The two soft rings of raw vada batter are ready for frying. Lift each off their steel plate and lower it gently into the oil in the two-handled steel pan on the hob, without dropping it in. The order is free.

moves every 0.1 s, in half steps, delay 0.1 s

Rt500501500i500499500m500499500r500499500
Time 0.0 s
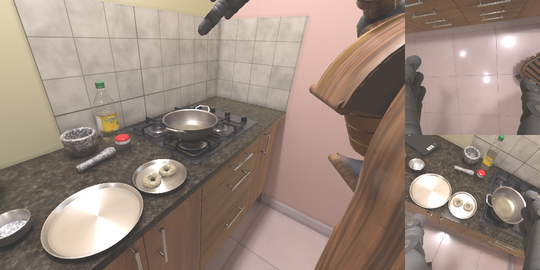C527 R508487353437566541525468591126t500425645i523574647m500574647r477574647e605489374 L441535168466594508572521566126t500576645i523426647m500426647r477426647e527462113

R497504501501500498500t500509500i500491500m500491500r500491500
R490510503500498494500t500512500i500488500m500488500r500488500
R479520505501496487500t500511499i500489499m500489499r500489499
R471530508500494483500t500508499i500490499m500490499r500490499
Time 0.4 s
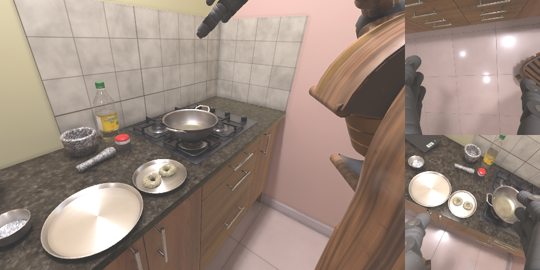C527 R504491354441570540521466592106t500437645i523560647m500560647r477560647e604486374 L441535168466594508572521566126t500576645i523426647m500426647r477426647e527462113

R468538511501492481500t500507500i500489500m500489500r500489500
R464546514502492479500t500506500i500488500m500488500r500488500
R461552517501492477500t500507500i500488500m500488500r500488500
R462552515501490477500t500507500i500488500m500488500r500488500
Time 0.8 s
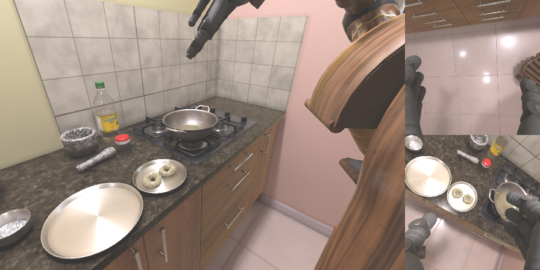C527 R497500357450578537511463592088t500443645i523548647m500548647r477548647e595483377 L441535168466594508572521566126t500576645i523426647m500426647r477426647e527462113

R464554516501488477500t500508499i500488500m500488500r500488500
R465556519501488477500t500509499i500488500m500488500r500488500
R463560522502490479500t500510500i500488500m500488500r500488500
R463560522501490481500t500511500i500488500m500488500r500488500
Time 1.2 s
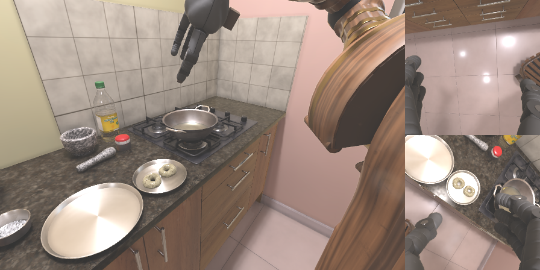C527 R489513361461586534496462592065t500452645i523534647m500534647r477534647e586481380 L441535167466594508572521566126t500576645i523426647m500426647r477426647e527462113

R465560523498488482500t500511500i500488500m500488500r500488500
R470560523498486482500t500511500i500494500m500494500r500494500 L503498499
R474560522500486483500t500512500i500495500m500495500r500495500
R474562524499488485500t500512500i500496500m500496500r500496500 L500498500
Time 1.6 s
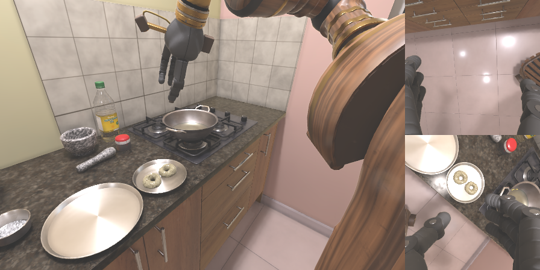C527 R482527366471591530482464591043t500464645i523524647m500524647r477524647e578481382 L441535167466594508572521566126t500576645i523426647m500426647r477426647e528461113

R472564528499488487500t500512500 L499500502
R474564528499488487500t500501500i500499500m500499500r500499500
R477564527499488487500t500501500i500498500m500498500r500498500 L500500500
R480564524498486489500t500503500i500499500m500499500r500499500
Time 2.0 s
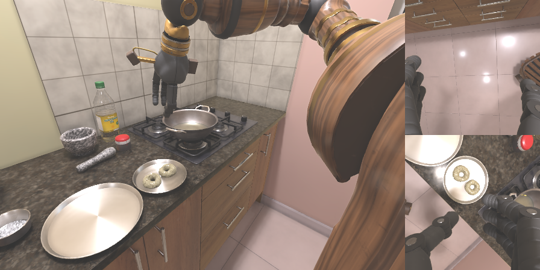C527 R477542372478594526470468590032t500471645i523521647m500521647r477521647e570482384 L441535168466594508572521566126t500576645i523426647m500426647r477426647e527461113

R482562523497486490500
R482564525499486491500t500504500
R482566530499486491500i500499500m500499500r500499500
R484566530498486493500
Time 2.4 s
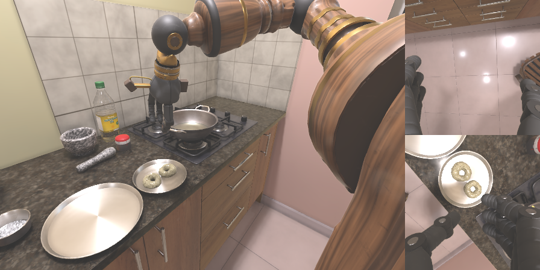C527 R473557378483596523458472586028t500475645i523520647m500520647r477520647e564482385 L441535167466594508572521566126t500576645i523426647m500426647r477426647e527462113

R487564529498486493500t500502500i500501500m500501500r500501500
R489564528498486493500t500502500i500501500m500501500r500501500
R491566529500486496500
R493566529499486497500
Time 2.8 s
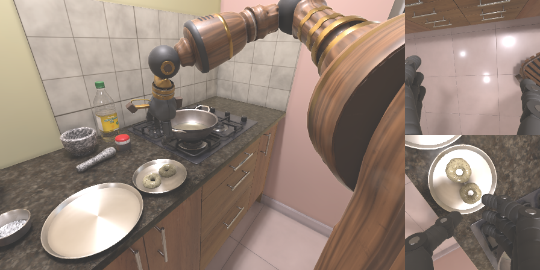C527 R470573385486597520446476581026t500477645i523521647m500521647r477521647e557483385 L441535167466594508572521566126t500576645i523426647m500426647r477426647e527462113

R493566529499484497500
R495566530499484497500
R495562528498486499500
R498556527500488500500
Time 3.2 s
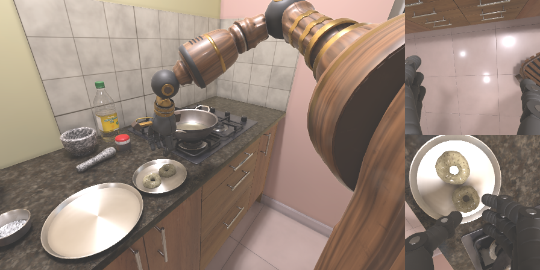C527 R468588392485597517437478574026t500477645i523521647m500521647r477521647e551486385 L441535167466594508572521566126t500576645i523426647m500426647r477426647e527462113

R500546522500490500500
R501534515500492500500
R501520509
R501506503500498500500
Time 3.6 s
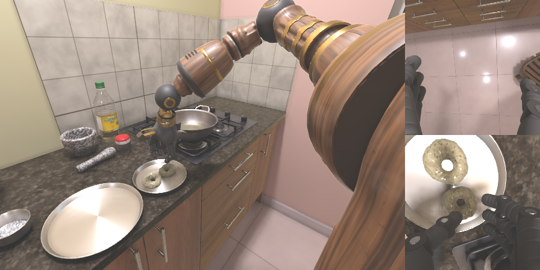C527 R468594395485598516433478571026t500477645i523521647m500521647r477521647e547487386 L441535167466594508572521566126t500576645i523426647m500426647r477426647e527462113

hold
R502496501
L503498499
R496500499
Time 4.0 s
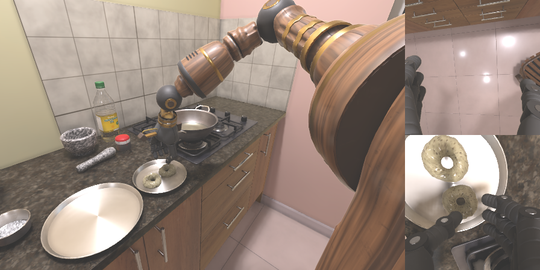C527 R469594395485597516433478571026t500477645i523521647m500521647r477521647e547487385 L441535168466594508572521566126t500576645i523426647m500426647r477426647e527462113

hold
hold
R499504502497500497500
R497512503491500490500
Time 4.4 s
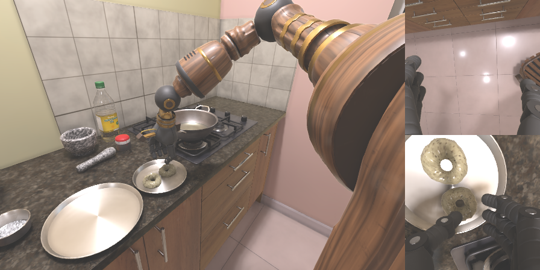C527 R468595395486598515433479571026t500477645i523521647m500521647r477521647e545486385 L441535167466594508572521566126t500576645i523426647m500426647r477426647e527462113

R493524506484500485500
R490536509481500482500
R488540508484500485500
R492538505489500489500
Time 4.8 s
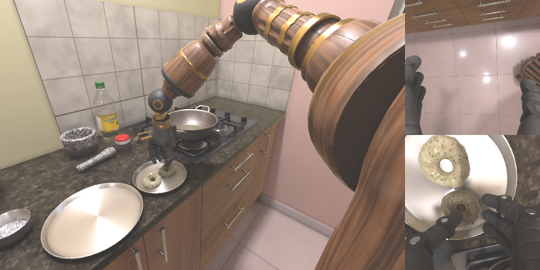C527 R466602396497600503431496572026t500477645i523521647m500521647r477521647e527484379 L441536167466594508572521566126t500576645i523426647m500426647r477426647e527462113

R497530503493500495500
R499520502496500499500
R501510503
hold
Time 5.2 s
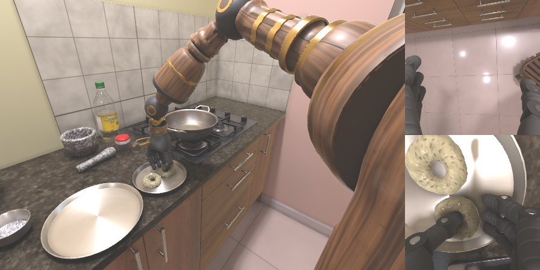C527 R466607397500600500431500572026t500477645i523521647m500521647r477521647e521486377 L441535167466594508572521566126t500576645i523426647m500426647r477426647e527462113

R500502500
hold
Rt500501500i500499500m500499500r500499500
Rt500505500i500495500m500495500r500495500
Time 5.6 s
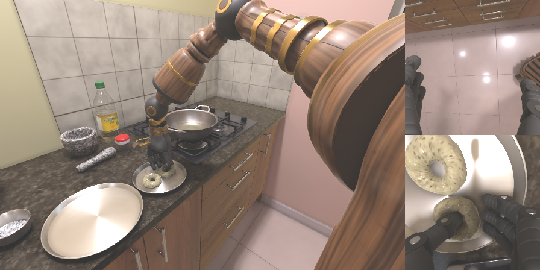C527 R466607397500600500431500572025t500478645i523520647m500520647r477520647e521486377 L441535168466594508572521566126t500576645i523426647m500426647r477426647e527462113

hold
R500500500t500505500i500495500m500495500r500495500
R503500499t500505500i500495500m500495500r500495500
Rt500505500i500495500m500495500r500495500 L500498500
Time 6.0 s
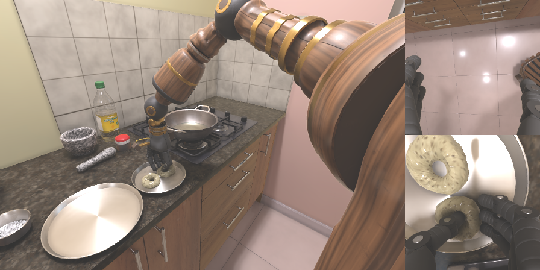C527 R465607396500600500431500572016t500482645i523515647m500516647r477515647e521486377 L441535167466594508572521566126t500576645i523426647m500426647r477426647e528462113

R502500501t500505500i500495500m500495500r500495500 L497500501
Rt500505500i500495500m500494500r500494500
Rt500506500i500495500m500494500r500494500
R503500499t500506499i500495500m500493499r500494499
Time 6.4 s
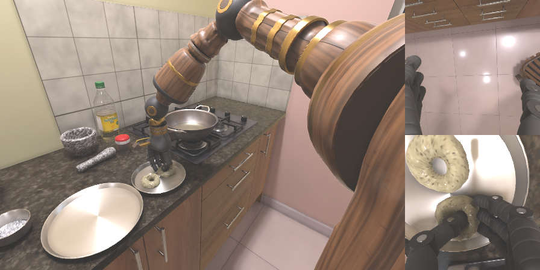C527 R466607397500600500431500572008t500486646i523509647m500511648r477510647e521486377 L441536167466594508572521566126t500576645i523426647m500426647r477426647e527461113

Rt500507499i500495500m500493499r500493499 L502498501
R503498499503502503500t500502499i500494500m500492499r500494499 L502498501
R501494498508502507500i500494500m500492499r500494500
R503486497515502512500i500494499m500491498r500494499
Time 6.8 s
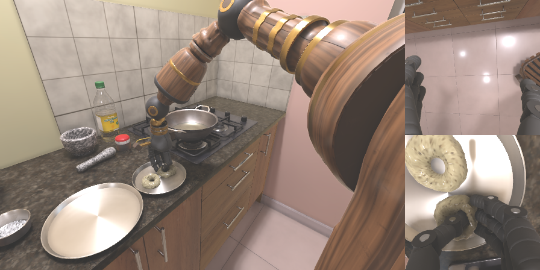C527 R466606396498600503432496573004t500486646i523505648m500508648r477505647e524486378 L441535168466594508572521566126t500576645i523426647m500426647r477426647e527462113

R506478496519502516500t500505498i500498499m500495498r500498499
R507474494521502519500t500507498i500499499
R509470493521504519500
R507468492521506519500i500499499
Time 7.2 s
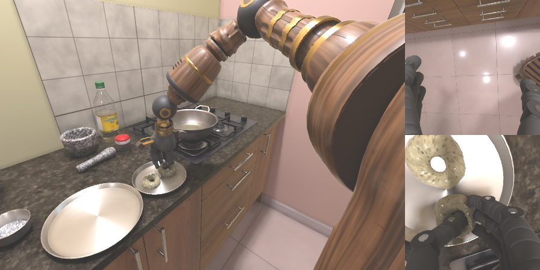C527 R468601396485597518435477573003t500487646i523503647m500507648r477504647e539486383 L441535168466594508572521566126t500576645i523426647m500426647r477426647e527462113

R504462491522508519500
R502454490527508519500
R504444491528512517500
R505432491528516515500
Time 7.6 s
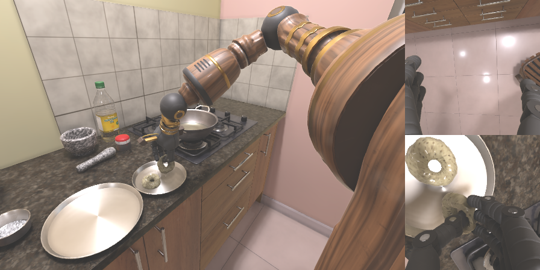C527 R468591394474589537445455570002t500488646i523502646m500508648r477504647e555494388 L441535167466594508572520566126t500576645i523426647m500426647r477426647e527462112

R505432493522516511500
R503442497515512506500
R502462501508506501500
hold
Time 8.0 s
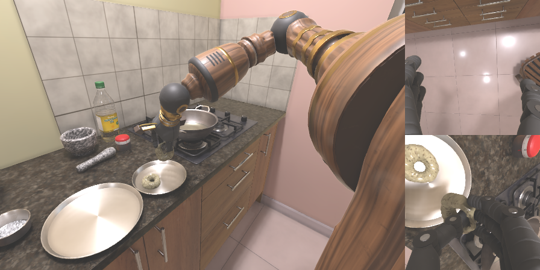C527 R469578393473582550454444569002t500488646i523502646m500508648r477504647e558494388 L441535167466594508572521566126t500576645i523426647m500426647r477426647e527462113

hold
hold
L504498500
R503498499
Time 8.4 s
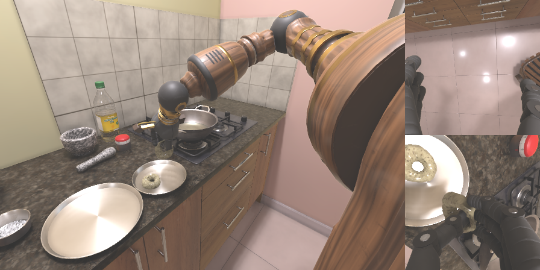C527 R469578393473582550454444569001t500488646i523502646m500508648r477504646e558494388 L441535167466594508572521566126t500576645i523426647m500426647r477426647e528462112

R500500500 L497500501
R499494502500502500500
R501476503499508502500 L499500502
R505456504499516502500
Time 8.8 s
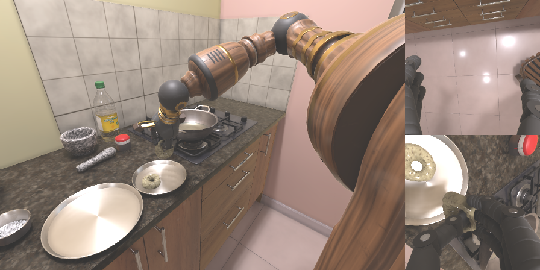C527 R469575394474583550458444571001t500489645i523502646m500508648r477504646e559494388 L441535168466594508572521566126t500576645i523426647m500426647r477426647e527461113

R509438510499524502500
R511428517501530503500
R516426525501534503500
R524432537499536502500
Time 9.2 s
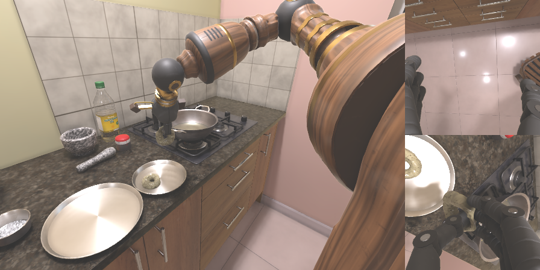C527 R472561397484582555474443578001t500489645i523502646m500508648r477504646e559484385 L441536168466594508573520566126t500576645i523426647m500426647r477426647e527462113

R528446549499536502500
R529458558500536500500
R532470566503536499500
R536482572503536499500
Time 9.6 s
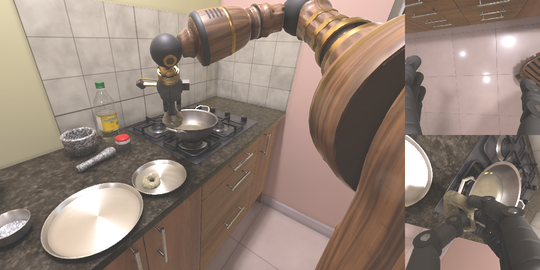C527 R479551412501582557499443582001t500489645i523502646m500508648r477504646e562484385 L441535167466594508572521566126t500576645i523426647m500426647r477426647e527463112

R541492576501536498500
R546498580501536498500
R548508581501536496500
R546522580500536496500
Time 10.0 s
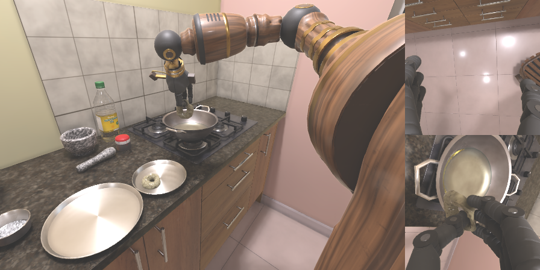C527 R488551428516582555518443580001t500489645i523502646m500507648r477504646e564491388 L441535167466594508572521566126t500576645i523426647m500426647r477426647e527462112

R539540571499532497500 L498500499
R531554557498524499500
R524562544496516500500
R517566533495512502500
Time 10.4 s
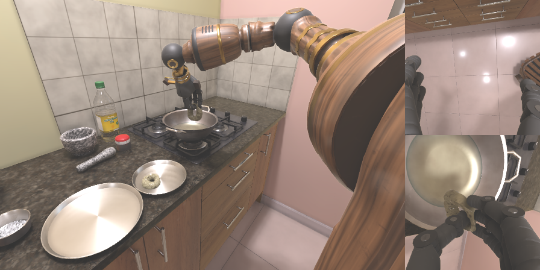C527 R496565442527584548534445577001t500489645i523502646m500507648r477504646e560493388 L441535167466594508572521566126t500576645i523426647m500426647r477426647e527462113

R514564525494508504500
R512558520492504503500
R510552519492500505500
R507546520492498505500
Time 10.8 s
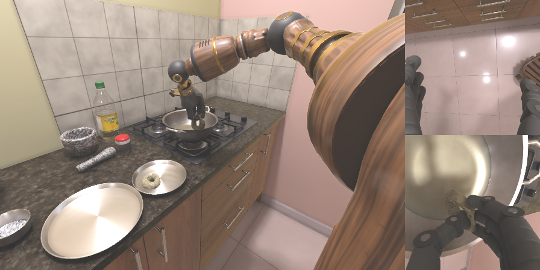C527 R498576446526586543537450578001t500489645i523502646m500507648r477504646e557495389 L440536167466594508572521566126t500576645i523426647m500426647r477426647e527462113

R509540521489500506500 L503498499
R510534519489500506500
R507532520491498507500 L500500500
R507530522492496505500 L499500502
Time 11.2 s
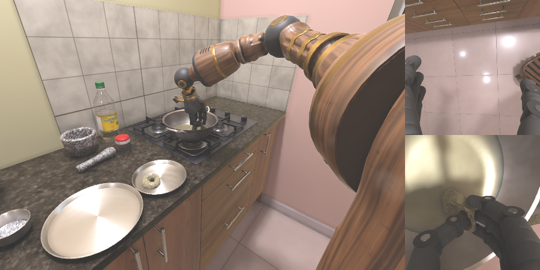C527 R500586451521591535539459583001t500489645i523502646m500507648r477504646e554497389 L441535167466594508572521566126t500576645i523426647m500426647r477426647e528462113

R508522518494498504500 L499500502
R506514511496498505500
hold
R500500500
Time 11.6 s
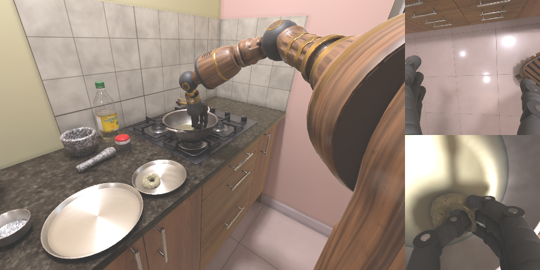C527 R501588453519593533539462584001t500489645i523502646m500507648r477504646e554499389 L441535168466594508572521566126t500576645i523426647m500426647r477426647e527461113

hold
hold
R501498503t500502499
R503498503t500498499i500506500m500501498r500505500
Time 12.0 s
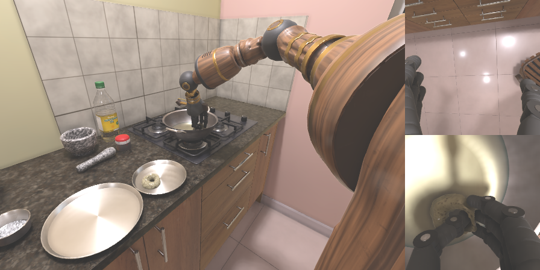C527 R501588453519592533539462584001t500489645i523502646m500507648r477504646e554498389 L441535167466594508572521566126t500576645i523426647m500426647r477426647e527462113

R503496503t500492500i500514501m500509499r500513501
R503494503t500489500i500514500m500513499r500514500
R501494503t500490500i500514500m500512500r500513500
R500494500 L498500499
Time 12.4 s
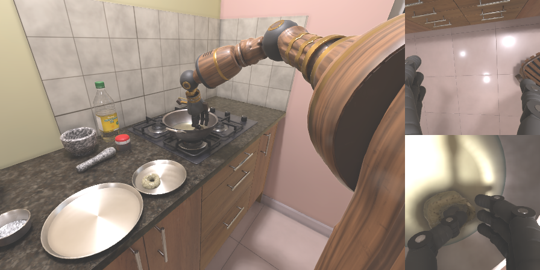C527 R501587454518593533539462584019t500481645i523516646m500518647r477516646e554499389 L441535167466594508572521566126t500576645i523426647m500426647r477426647e527462112

R498490495500502500500
R494484487501504498500
R491468479503506497500
R486450471506506496500
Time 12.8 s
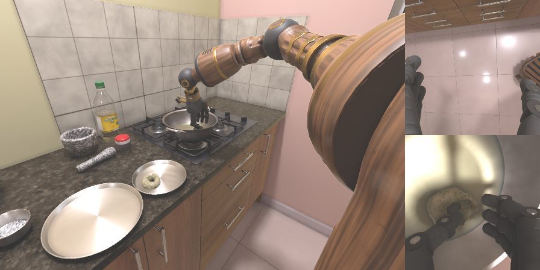C527 R499582450521592534541460582026t500477645i523521646m500521647r477521647e555497389 L441535167466594508572521566126t500576645i523426647m500426647r477426647e527462113

R482434463508504497500
R480426458510500495500
R472430446512494496500
R464436432512488496500
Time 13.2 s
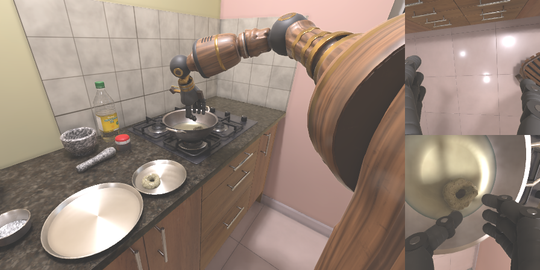C527 R495568442523588541539453579026t500477645i523521646m500521647r477521647e559494388 L441535167466594508572521566126t500576645i523426647m500426647r477426647e527462113

R458452419511484498500
R452468413510484497500
R447484409505484498500
R446496406502482501500
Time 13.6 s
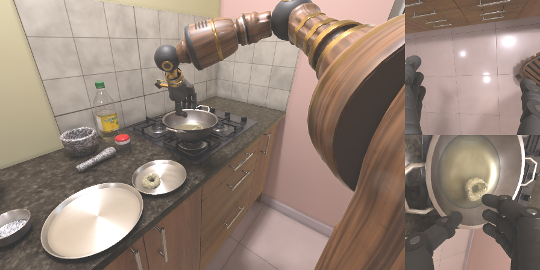C527 R485561423519585550528447580026t500477645i523521646m500521647r477521647e553481384 L441535167466594508572521566126t500576645i523426647m500426647r477426647e527462113

R448508407497478501500
R449520410493476502500
R452536415488476504500
R453548422485476505500
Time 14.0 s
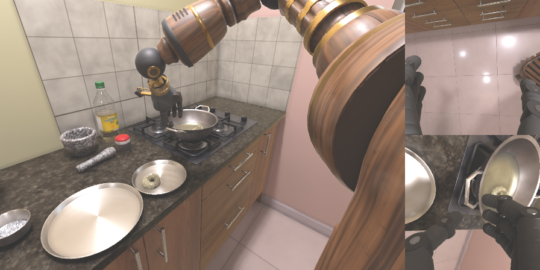C527 R473565403509586550514450585026t500477645i523521646m500521647r477521647e539468375 L441535167466594508572521566126t500576645i523426647m500426647r477426647e527462113

R458560432481478504500
R463568441478480502500
R469570452477482504500
R470570461477484504500
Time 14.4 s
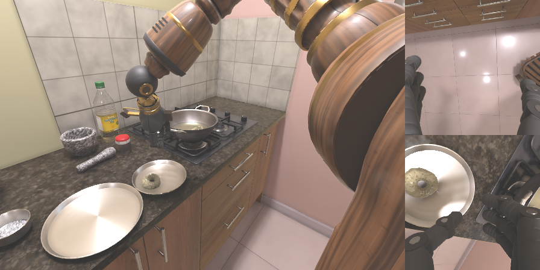C527 R465579389502593538502462593026t500477645i523521646m500521647r477521647e526466369 L441535167466594508572521566126t500576645i523426647m500426647r477426647e527462112

R474566466478488502500
R479558472480492501500
R486546482485494501500
R492530488491496501500
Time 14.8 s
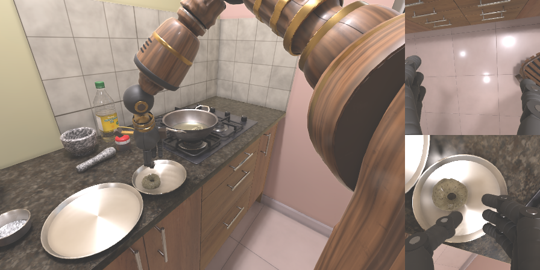C527 R460593382499597524495476597026t500477645i523521646m500521647r477521647e517471366 L441536167466594508572521566126t500576645i523426647m500426647r477426647e527462112

R498514495496498500500
R502504501
hold
hold
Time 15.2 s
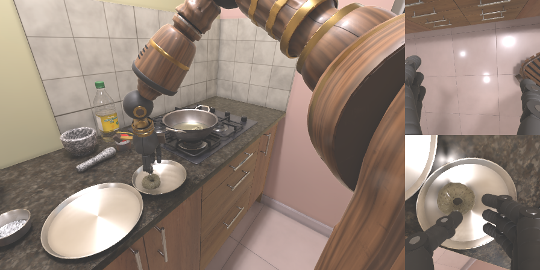C527 R460594382499597523494477597026t500477645i523521646m500521647r477521647e515472366 L441535167466594508572521566126t500576645i523426647m500426647r477426647e527462112

R500498500
hold
R499504502494500500500
R497512503486500499500
R495526507479500498500
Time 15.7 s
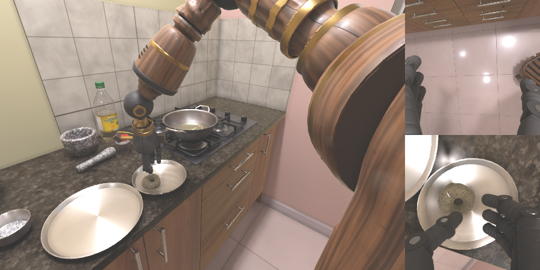C527 R459596382500599516494484599026t500477645i523521646m500521647r477521647e515473367 L441535167466594508572521566126t500576645i523426647m500426647r477426647e527462113

R496538509475500499500
R499540508477500499500
R501536509485500501500
R502530507491500501500
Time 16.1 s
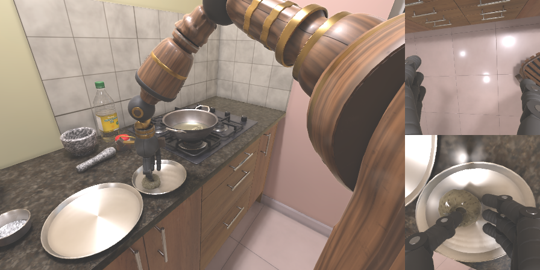C527 R459604383500600502494498600026t500477645i523521646m500521647r477521647e513481369 L441535167466594508572521566126t500576645i523426647m500426647r477426647e528462113

R500522504
R499514504
hold
hold
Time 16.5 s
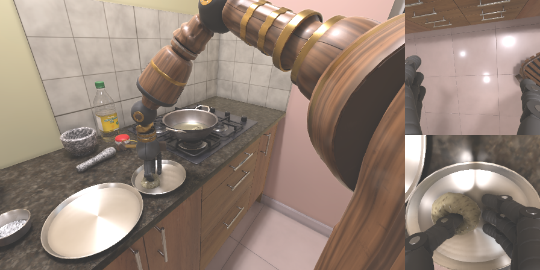C527 R458607384500600500494500600025t500478645i523521646m500521647r477521646e511483369 L440535167466594508572521566126t500576645i523426647m500426647r477426647e527461113

hold
hold
R501500498t500504500i500496500m500495500r500495500
hold
Rt500505500i500496500m500495500r500495500
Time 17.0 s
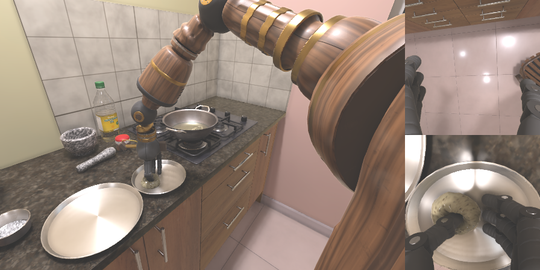C527 R458607384500600500494500600022t500479645i523519646m500519647r477519647e511483369 L441535167466594508572521566126t500576645i523426647m500426647r477426647e527462113

Rt500505500i500496500m500495500r500495500
R500500500t500505500i500496500m500495500r500495500
Rt500505500i500496500m500495500r500495500
R503500499t500505500i500496500m500494500r500495500
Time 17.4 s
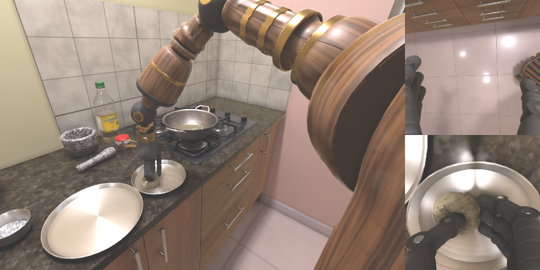C527 R459607384500600500494500600013t500483645i523514646m500515647r477512647e512483369 L441536168466594508572521566126t500576645i523426647m500426647r477426647e527462113

Rt500505500i500496501m500494500r500495500
Rt500506500i500496501m500493500r500495500
R497500497t500507499i500495500m500493499r500495500
R497496497507500498500t500505499i500494499m500492499r500494500
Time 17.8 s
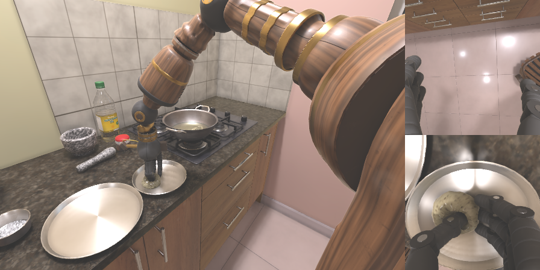C527 R459607384500600500494500600008t500486646i523511647m500511648r477508647e512482369 L441535167466594508572521566126t500576645i523426647m500426647r477426647e527462112

R499490497515500499500t500502499i500493500m500491499r500494500
R501480496523500501500m500491498r500494499
R504472495531502503500i500494499m500491498
R506466496533502504500t500506498i500498499m500495498
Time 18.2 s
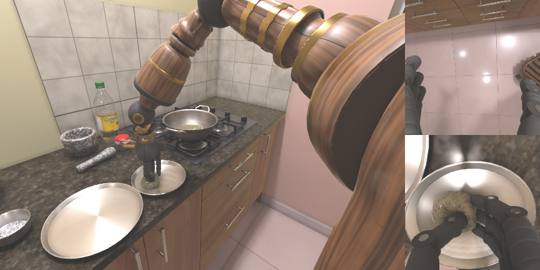C527 R459604384500599514494486599004t500485646i523505648m500507648r477503647e511477366 L441535167466594508572521566126t500576645i523426647m500426647r477426647e527462112

R508460497533500502500m500495498
R506452500535498503500
R507446505535498505500i500499499
R511436511530500505500
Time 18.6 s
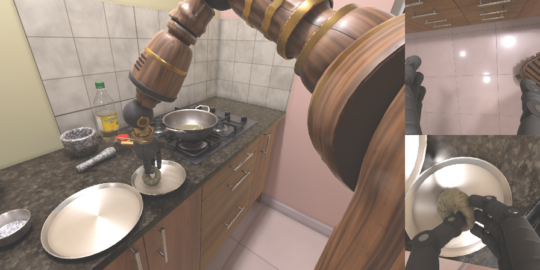C527 R460593384496591542494458591002t500486646i523504647m500506648r477502647e512470362 L441536167466594508572521566126t500576645i523426647m500426647r477426647e527462113

R513430516526500504500
R514438518521502502500
R514450518513504499500
R506472511
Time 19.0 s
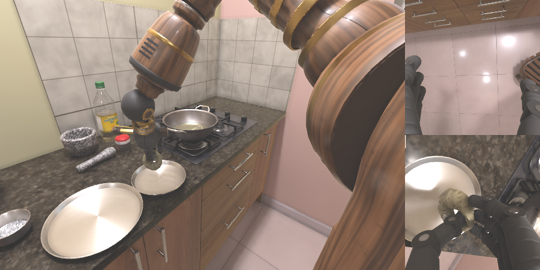C527 R462580387495584555496445584002t500487646i523504646m500506648r477501647e519464362 L441535167466594508572521566126t500576645i523426647m500426647r477426647e528462112

R500492504 L497500503
R499500504
hold
hold
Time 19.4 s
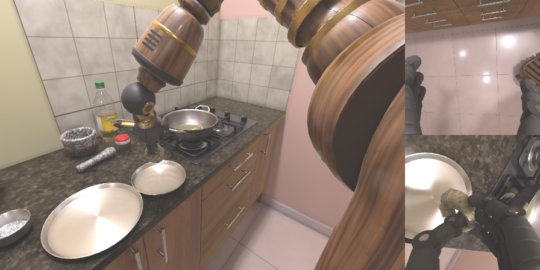C527 R463578389496583556496444583001t500487646i523504646m500506648r477501647e519463363 L440536168466594508572521566126t500576645i523426647m500426647r477426647e527461113

R503478503502502501500
R505456510502506501500
R505436519501512498500 L500500500
R511422532501514498500
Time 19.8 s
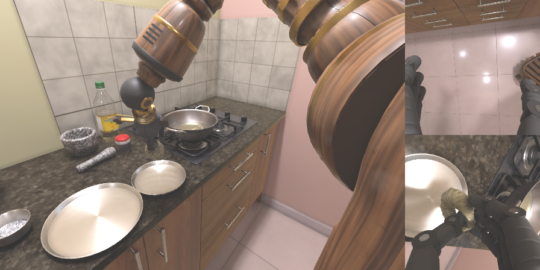C527 R464570391499582557500443582001t500487646i523504646m500506648r477501647e525461363 L440536168466594508572520566126t500576645i523426647m500426647r477426647e527461113

R513418550503516499500
R517424567503520499500
R520440581501520498500
R521458594501518498500 L500500500
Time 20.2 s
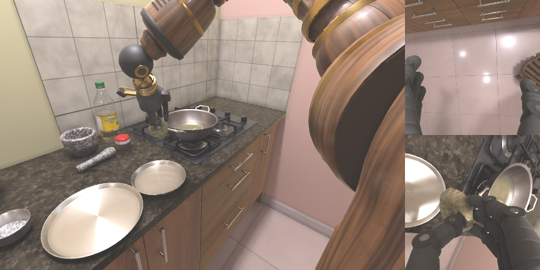C527 R467555403506582557510443581001t500487646i523504646m500506648r477501647e536461369 L441535167466594508572521566126t500576645i523426647m500426647r477426647e527462112

R525478602501518498500
R527492603502516501500
R529504601502514501500
R530514600501514498500
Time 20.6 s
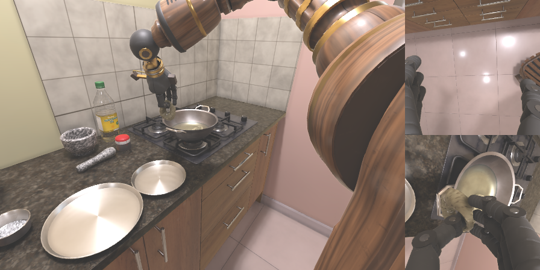C527 R473551428514582555521443580001t500487646i523504646m500506648r477501647e542470377 L441535167466594508572521566126t500576645i523426647m500426647r477426647e527462112

R525530591500512500500
R521546579499510502500 L498500499
R517558562497506501500
R512566546495504502500
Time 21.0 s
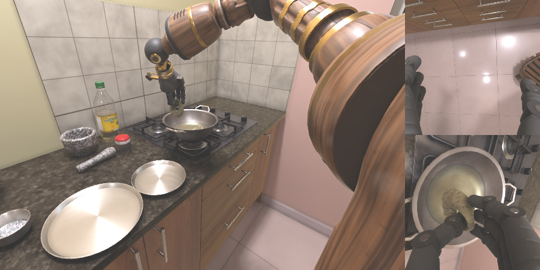C527 R478559444518583552527445579001t500487646i523504646m500506648r477501647e539479380 L441535167466594508572521566126t500576645i523426647m500426647r477426647e527462113

R509566531495502502500
R508562524492502503500
R507556522492500503500
R511550521492500505500
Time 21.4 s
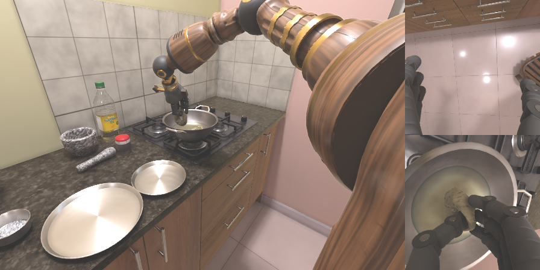C527 R480574451518586547529450581001t500487646i523504646m500506648r477501647e533485381 L441536167466594508572521566126t500576645i523426647m500426647r477426647e528462112

R511544521490500505500
R510540523490500505500 L499498502
R508536524490500505500
R507532520490500505500
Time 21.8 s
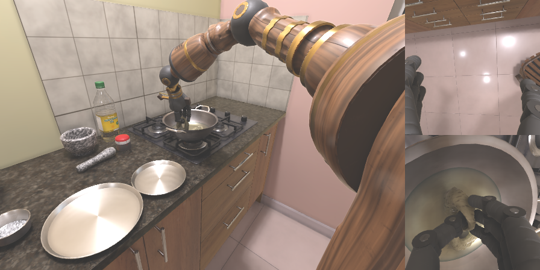C527 R482584456515590540531457585001t500487646i523504646m500506648r477501647e530492382 L441535167466594508572521566126t500576645i523426647m500426647r477426647e528461113

R507524516492500503500
R506516511495500502500
R504506506 L503500499
R500500500
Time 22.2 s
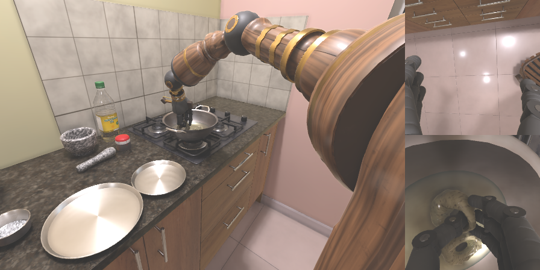C527 R483589459513593535532462587001t500488646i523504646m500506648r477501647e527496382 L441535167466594508572521566126t500576645i523426647m500426647r477426647e527462113

R498500499
hold
hold
hold
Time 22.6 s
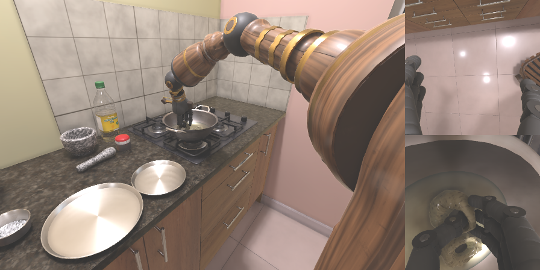C527 R483589459513593536532462587001t500488646i523504646m500506648r477501647e527496382 L441536167466594508572521566126t500576645i523426647m500426647r477426647e527462113

hold
R503498499
R504498500 L503498499
R503498499
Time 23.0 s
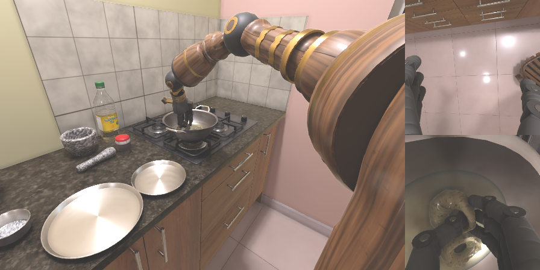C527 R484589460513593536532462587001t500488646i523504646m500506648r477501647e528496383 L441535168466594508572521566126t500576645i523426647m500426647r477426647e527462113

R498498499
L501500498
hold
Rm500496498
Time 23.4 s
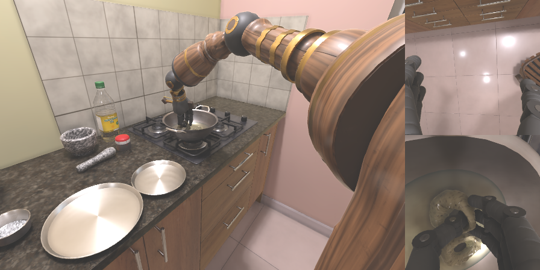C527 R483589459513593536532462587001t500488646i523504646m500506648r477501647e528496382 L441535167466594508572521566126t500576645i523426647m500426647r477426647e527463112

R504498501t500499499i500506500m500502498r500506500
R503496503t500490500i500515501m500513499r500514500
R504496506t500483499i500517500m500515498r500525500 L499500502
R502496505t500484500i500519500m500519500
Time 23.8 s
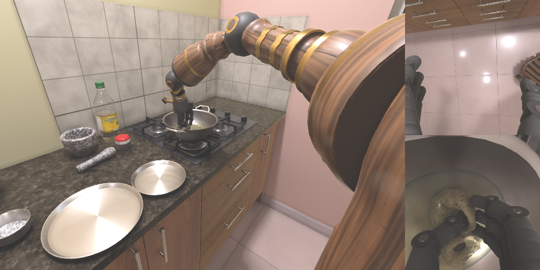C527 R483588460513593536532462587011t500484645i523512647m500512647r477509646e528496383 L441535167466594508572521566126t500576645i523426647m500426647r477426647e527462112

R503494503m500513500r500515500
R502494501
R500490494
R498484489
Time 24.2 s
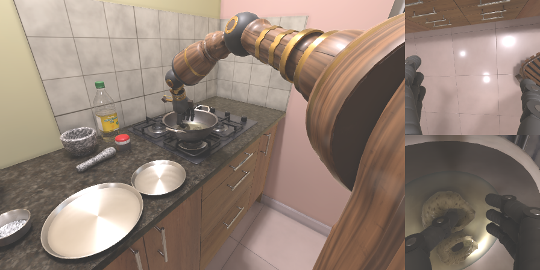C527 R483587460513593536531462587039t500471645i523527646m500527647r477527647e528495383 L441535167466594508572521566126t500576645i523426647m500426647r477426647e528462112

R496474483
R493462480503500499500 L497500501
R493446478505502498500
R495434474508504497500
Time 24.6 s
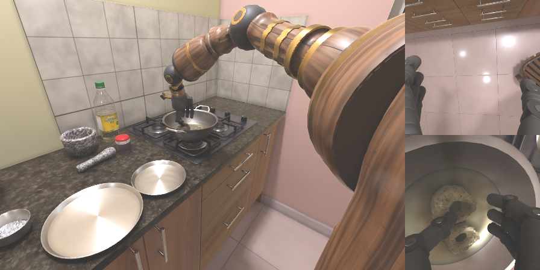C527 R482578456514592537532460586040t500470645i523527646m500528647r477528647e533489383 L441536168466594508572521566126t500576645i523426647m500426647r477426647e527461113

R496424473508506497500
R493420474508506497500
R491422473508508495500
R493428474508508495500
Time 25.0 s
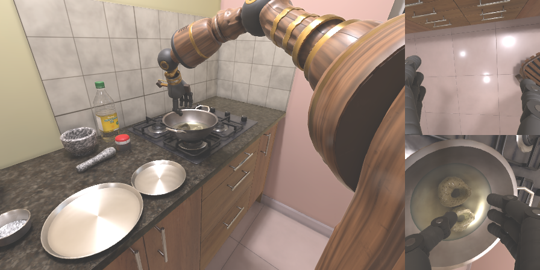C527 R481563451517589542534455582040t500470645i523528646m500528647r477528647e538481381 L441535167466594508572521566126t500576645i523426647m500426647r477426647e527462113

R495442479506508496500
R499456485505508498500
R501476492
hold
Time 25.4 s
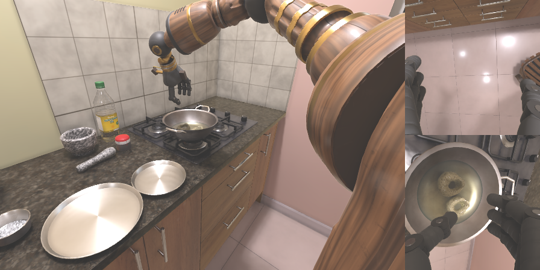C527 R481552447522586545538450578040t500470645i523528646m500528647r477528647e539476379 L441536168466594508572520566126t500576645i523426647m500426647r477426647e527462113

R500500500
R496502499
hold
hold
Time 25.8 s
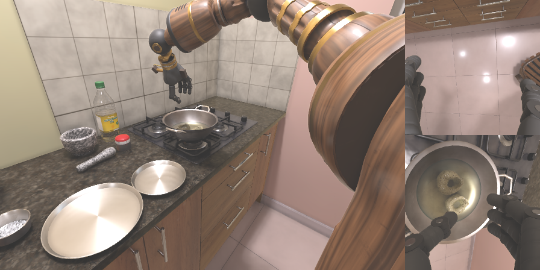C527 R480552447522587545538450578040t500470645i523528646m500528647r477528647e538476379 L441535167466594508572521566126t500576645i523426647m500426647r477426647e527463112

hold
hold
hold
L499500502
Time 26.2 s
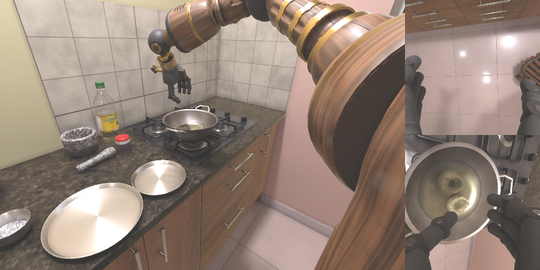C527 R480552446522587545538450578040t500470645i523528646m500528647r477528647e538476379 L441535167466594508572521566126t500576645i523426647m500426647r477426647e527463112

hold
hold
hold
hold
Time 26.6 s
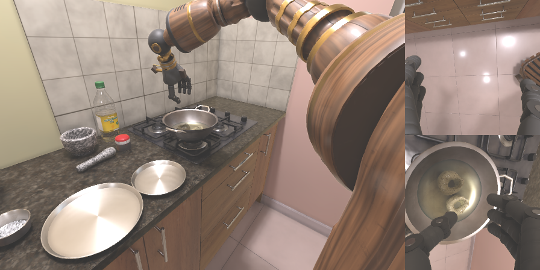C527 R480552447522587545538450578040t500470645i523528646m500528647r477528647e538476379 L441536167466594508572521566126t500576645i523426647m500426647r477426647e528462112

R503496499 L503498499
R502498501 L499498502
R501500503 L497500503
hold
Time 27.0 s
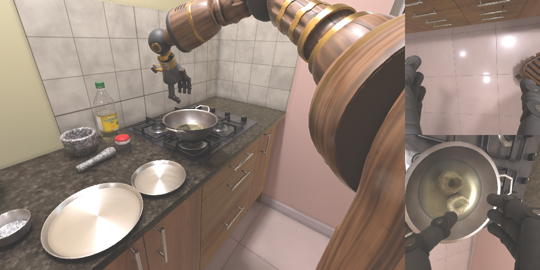C527 R480551446522587545538450578040t500470645i523528646m500528647r477528647e539476379 L441535167466594508572521566126t500576645i523426647m500426647r477426647e528461113

hold
hold
hold
hold
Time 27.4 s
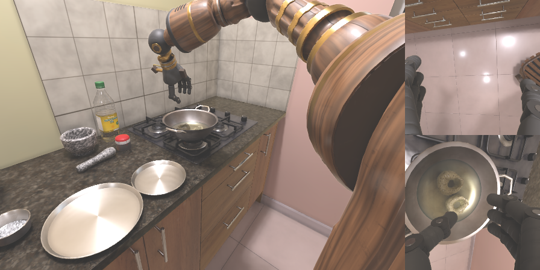C527 R481551447522587545538450578040t500470645i523528646m500528647r477528647e539476379 L441535168466594508572521566126t500576645i523426647m500426647r477426647e527461113

R496500499
R500500500
R503498499 L503498499
hold
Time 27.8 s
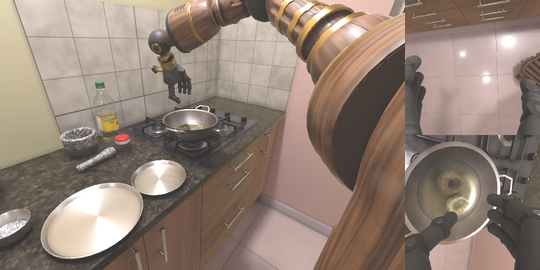C527 R481552447522587545538450578040t500470645i523528646m500528647r477528647e539476379 L441535168466594508572521566126t500576645i523426647m500426647r477426647e527462113

R496500499 L501500498
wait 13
R506498500 L503498499
done
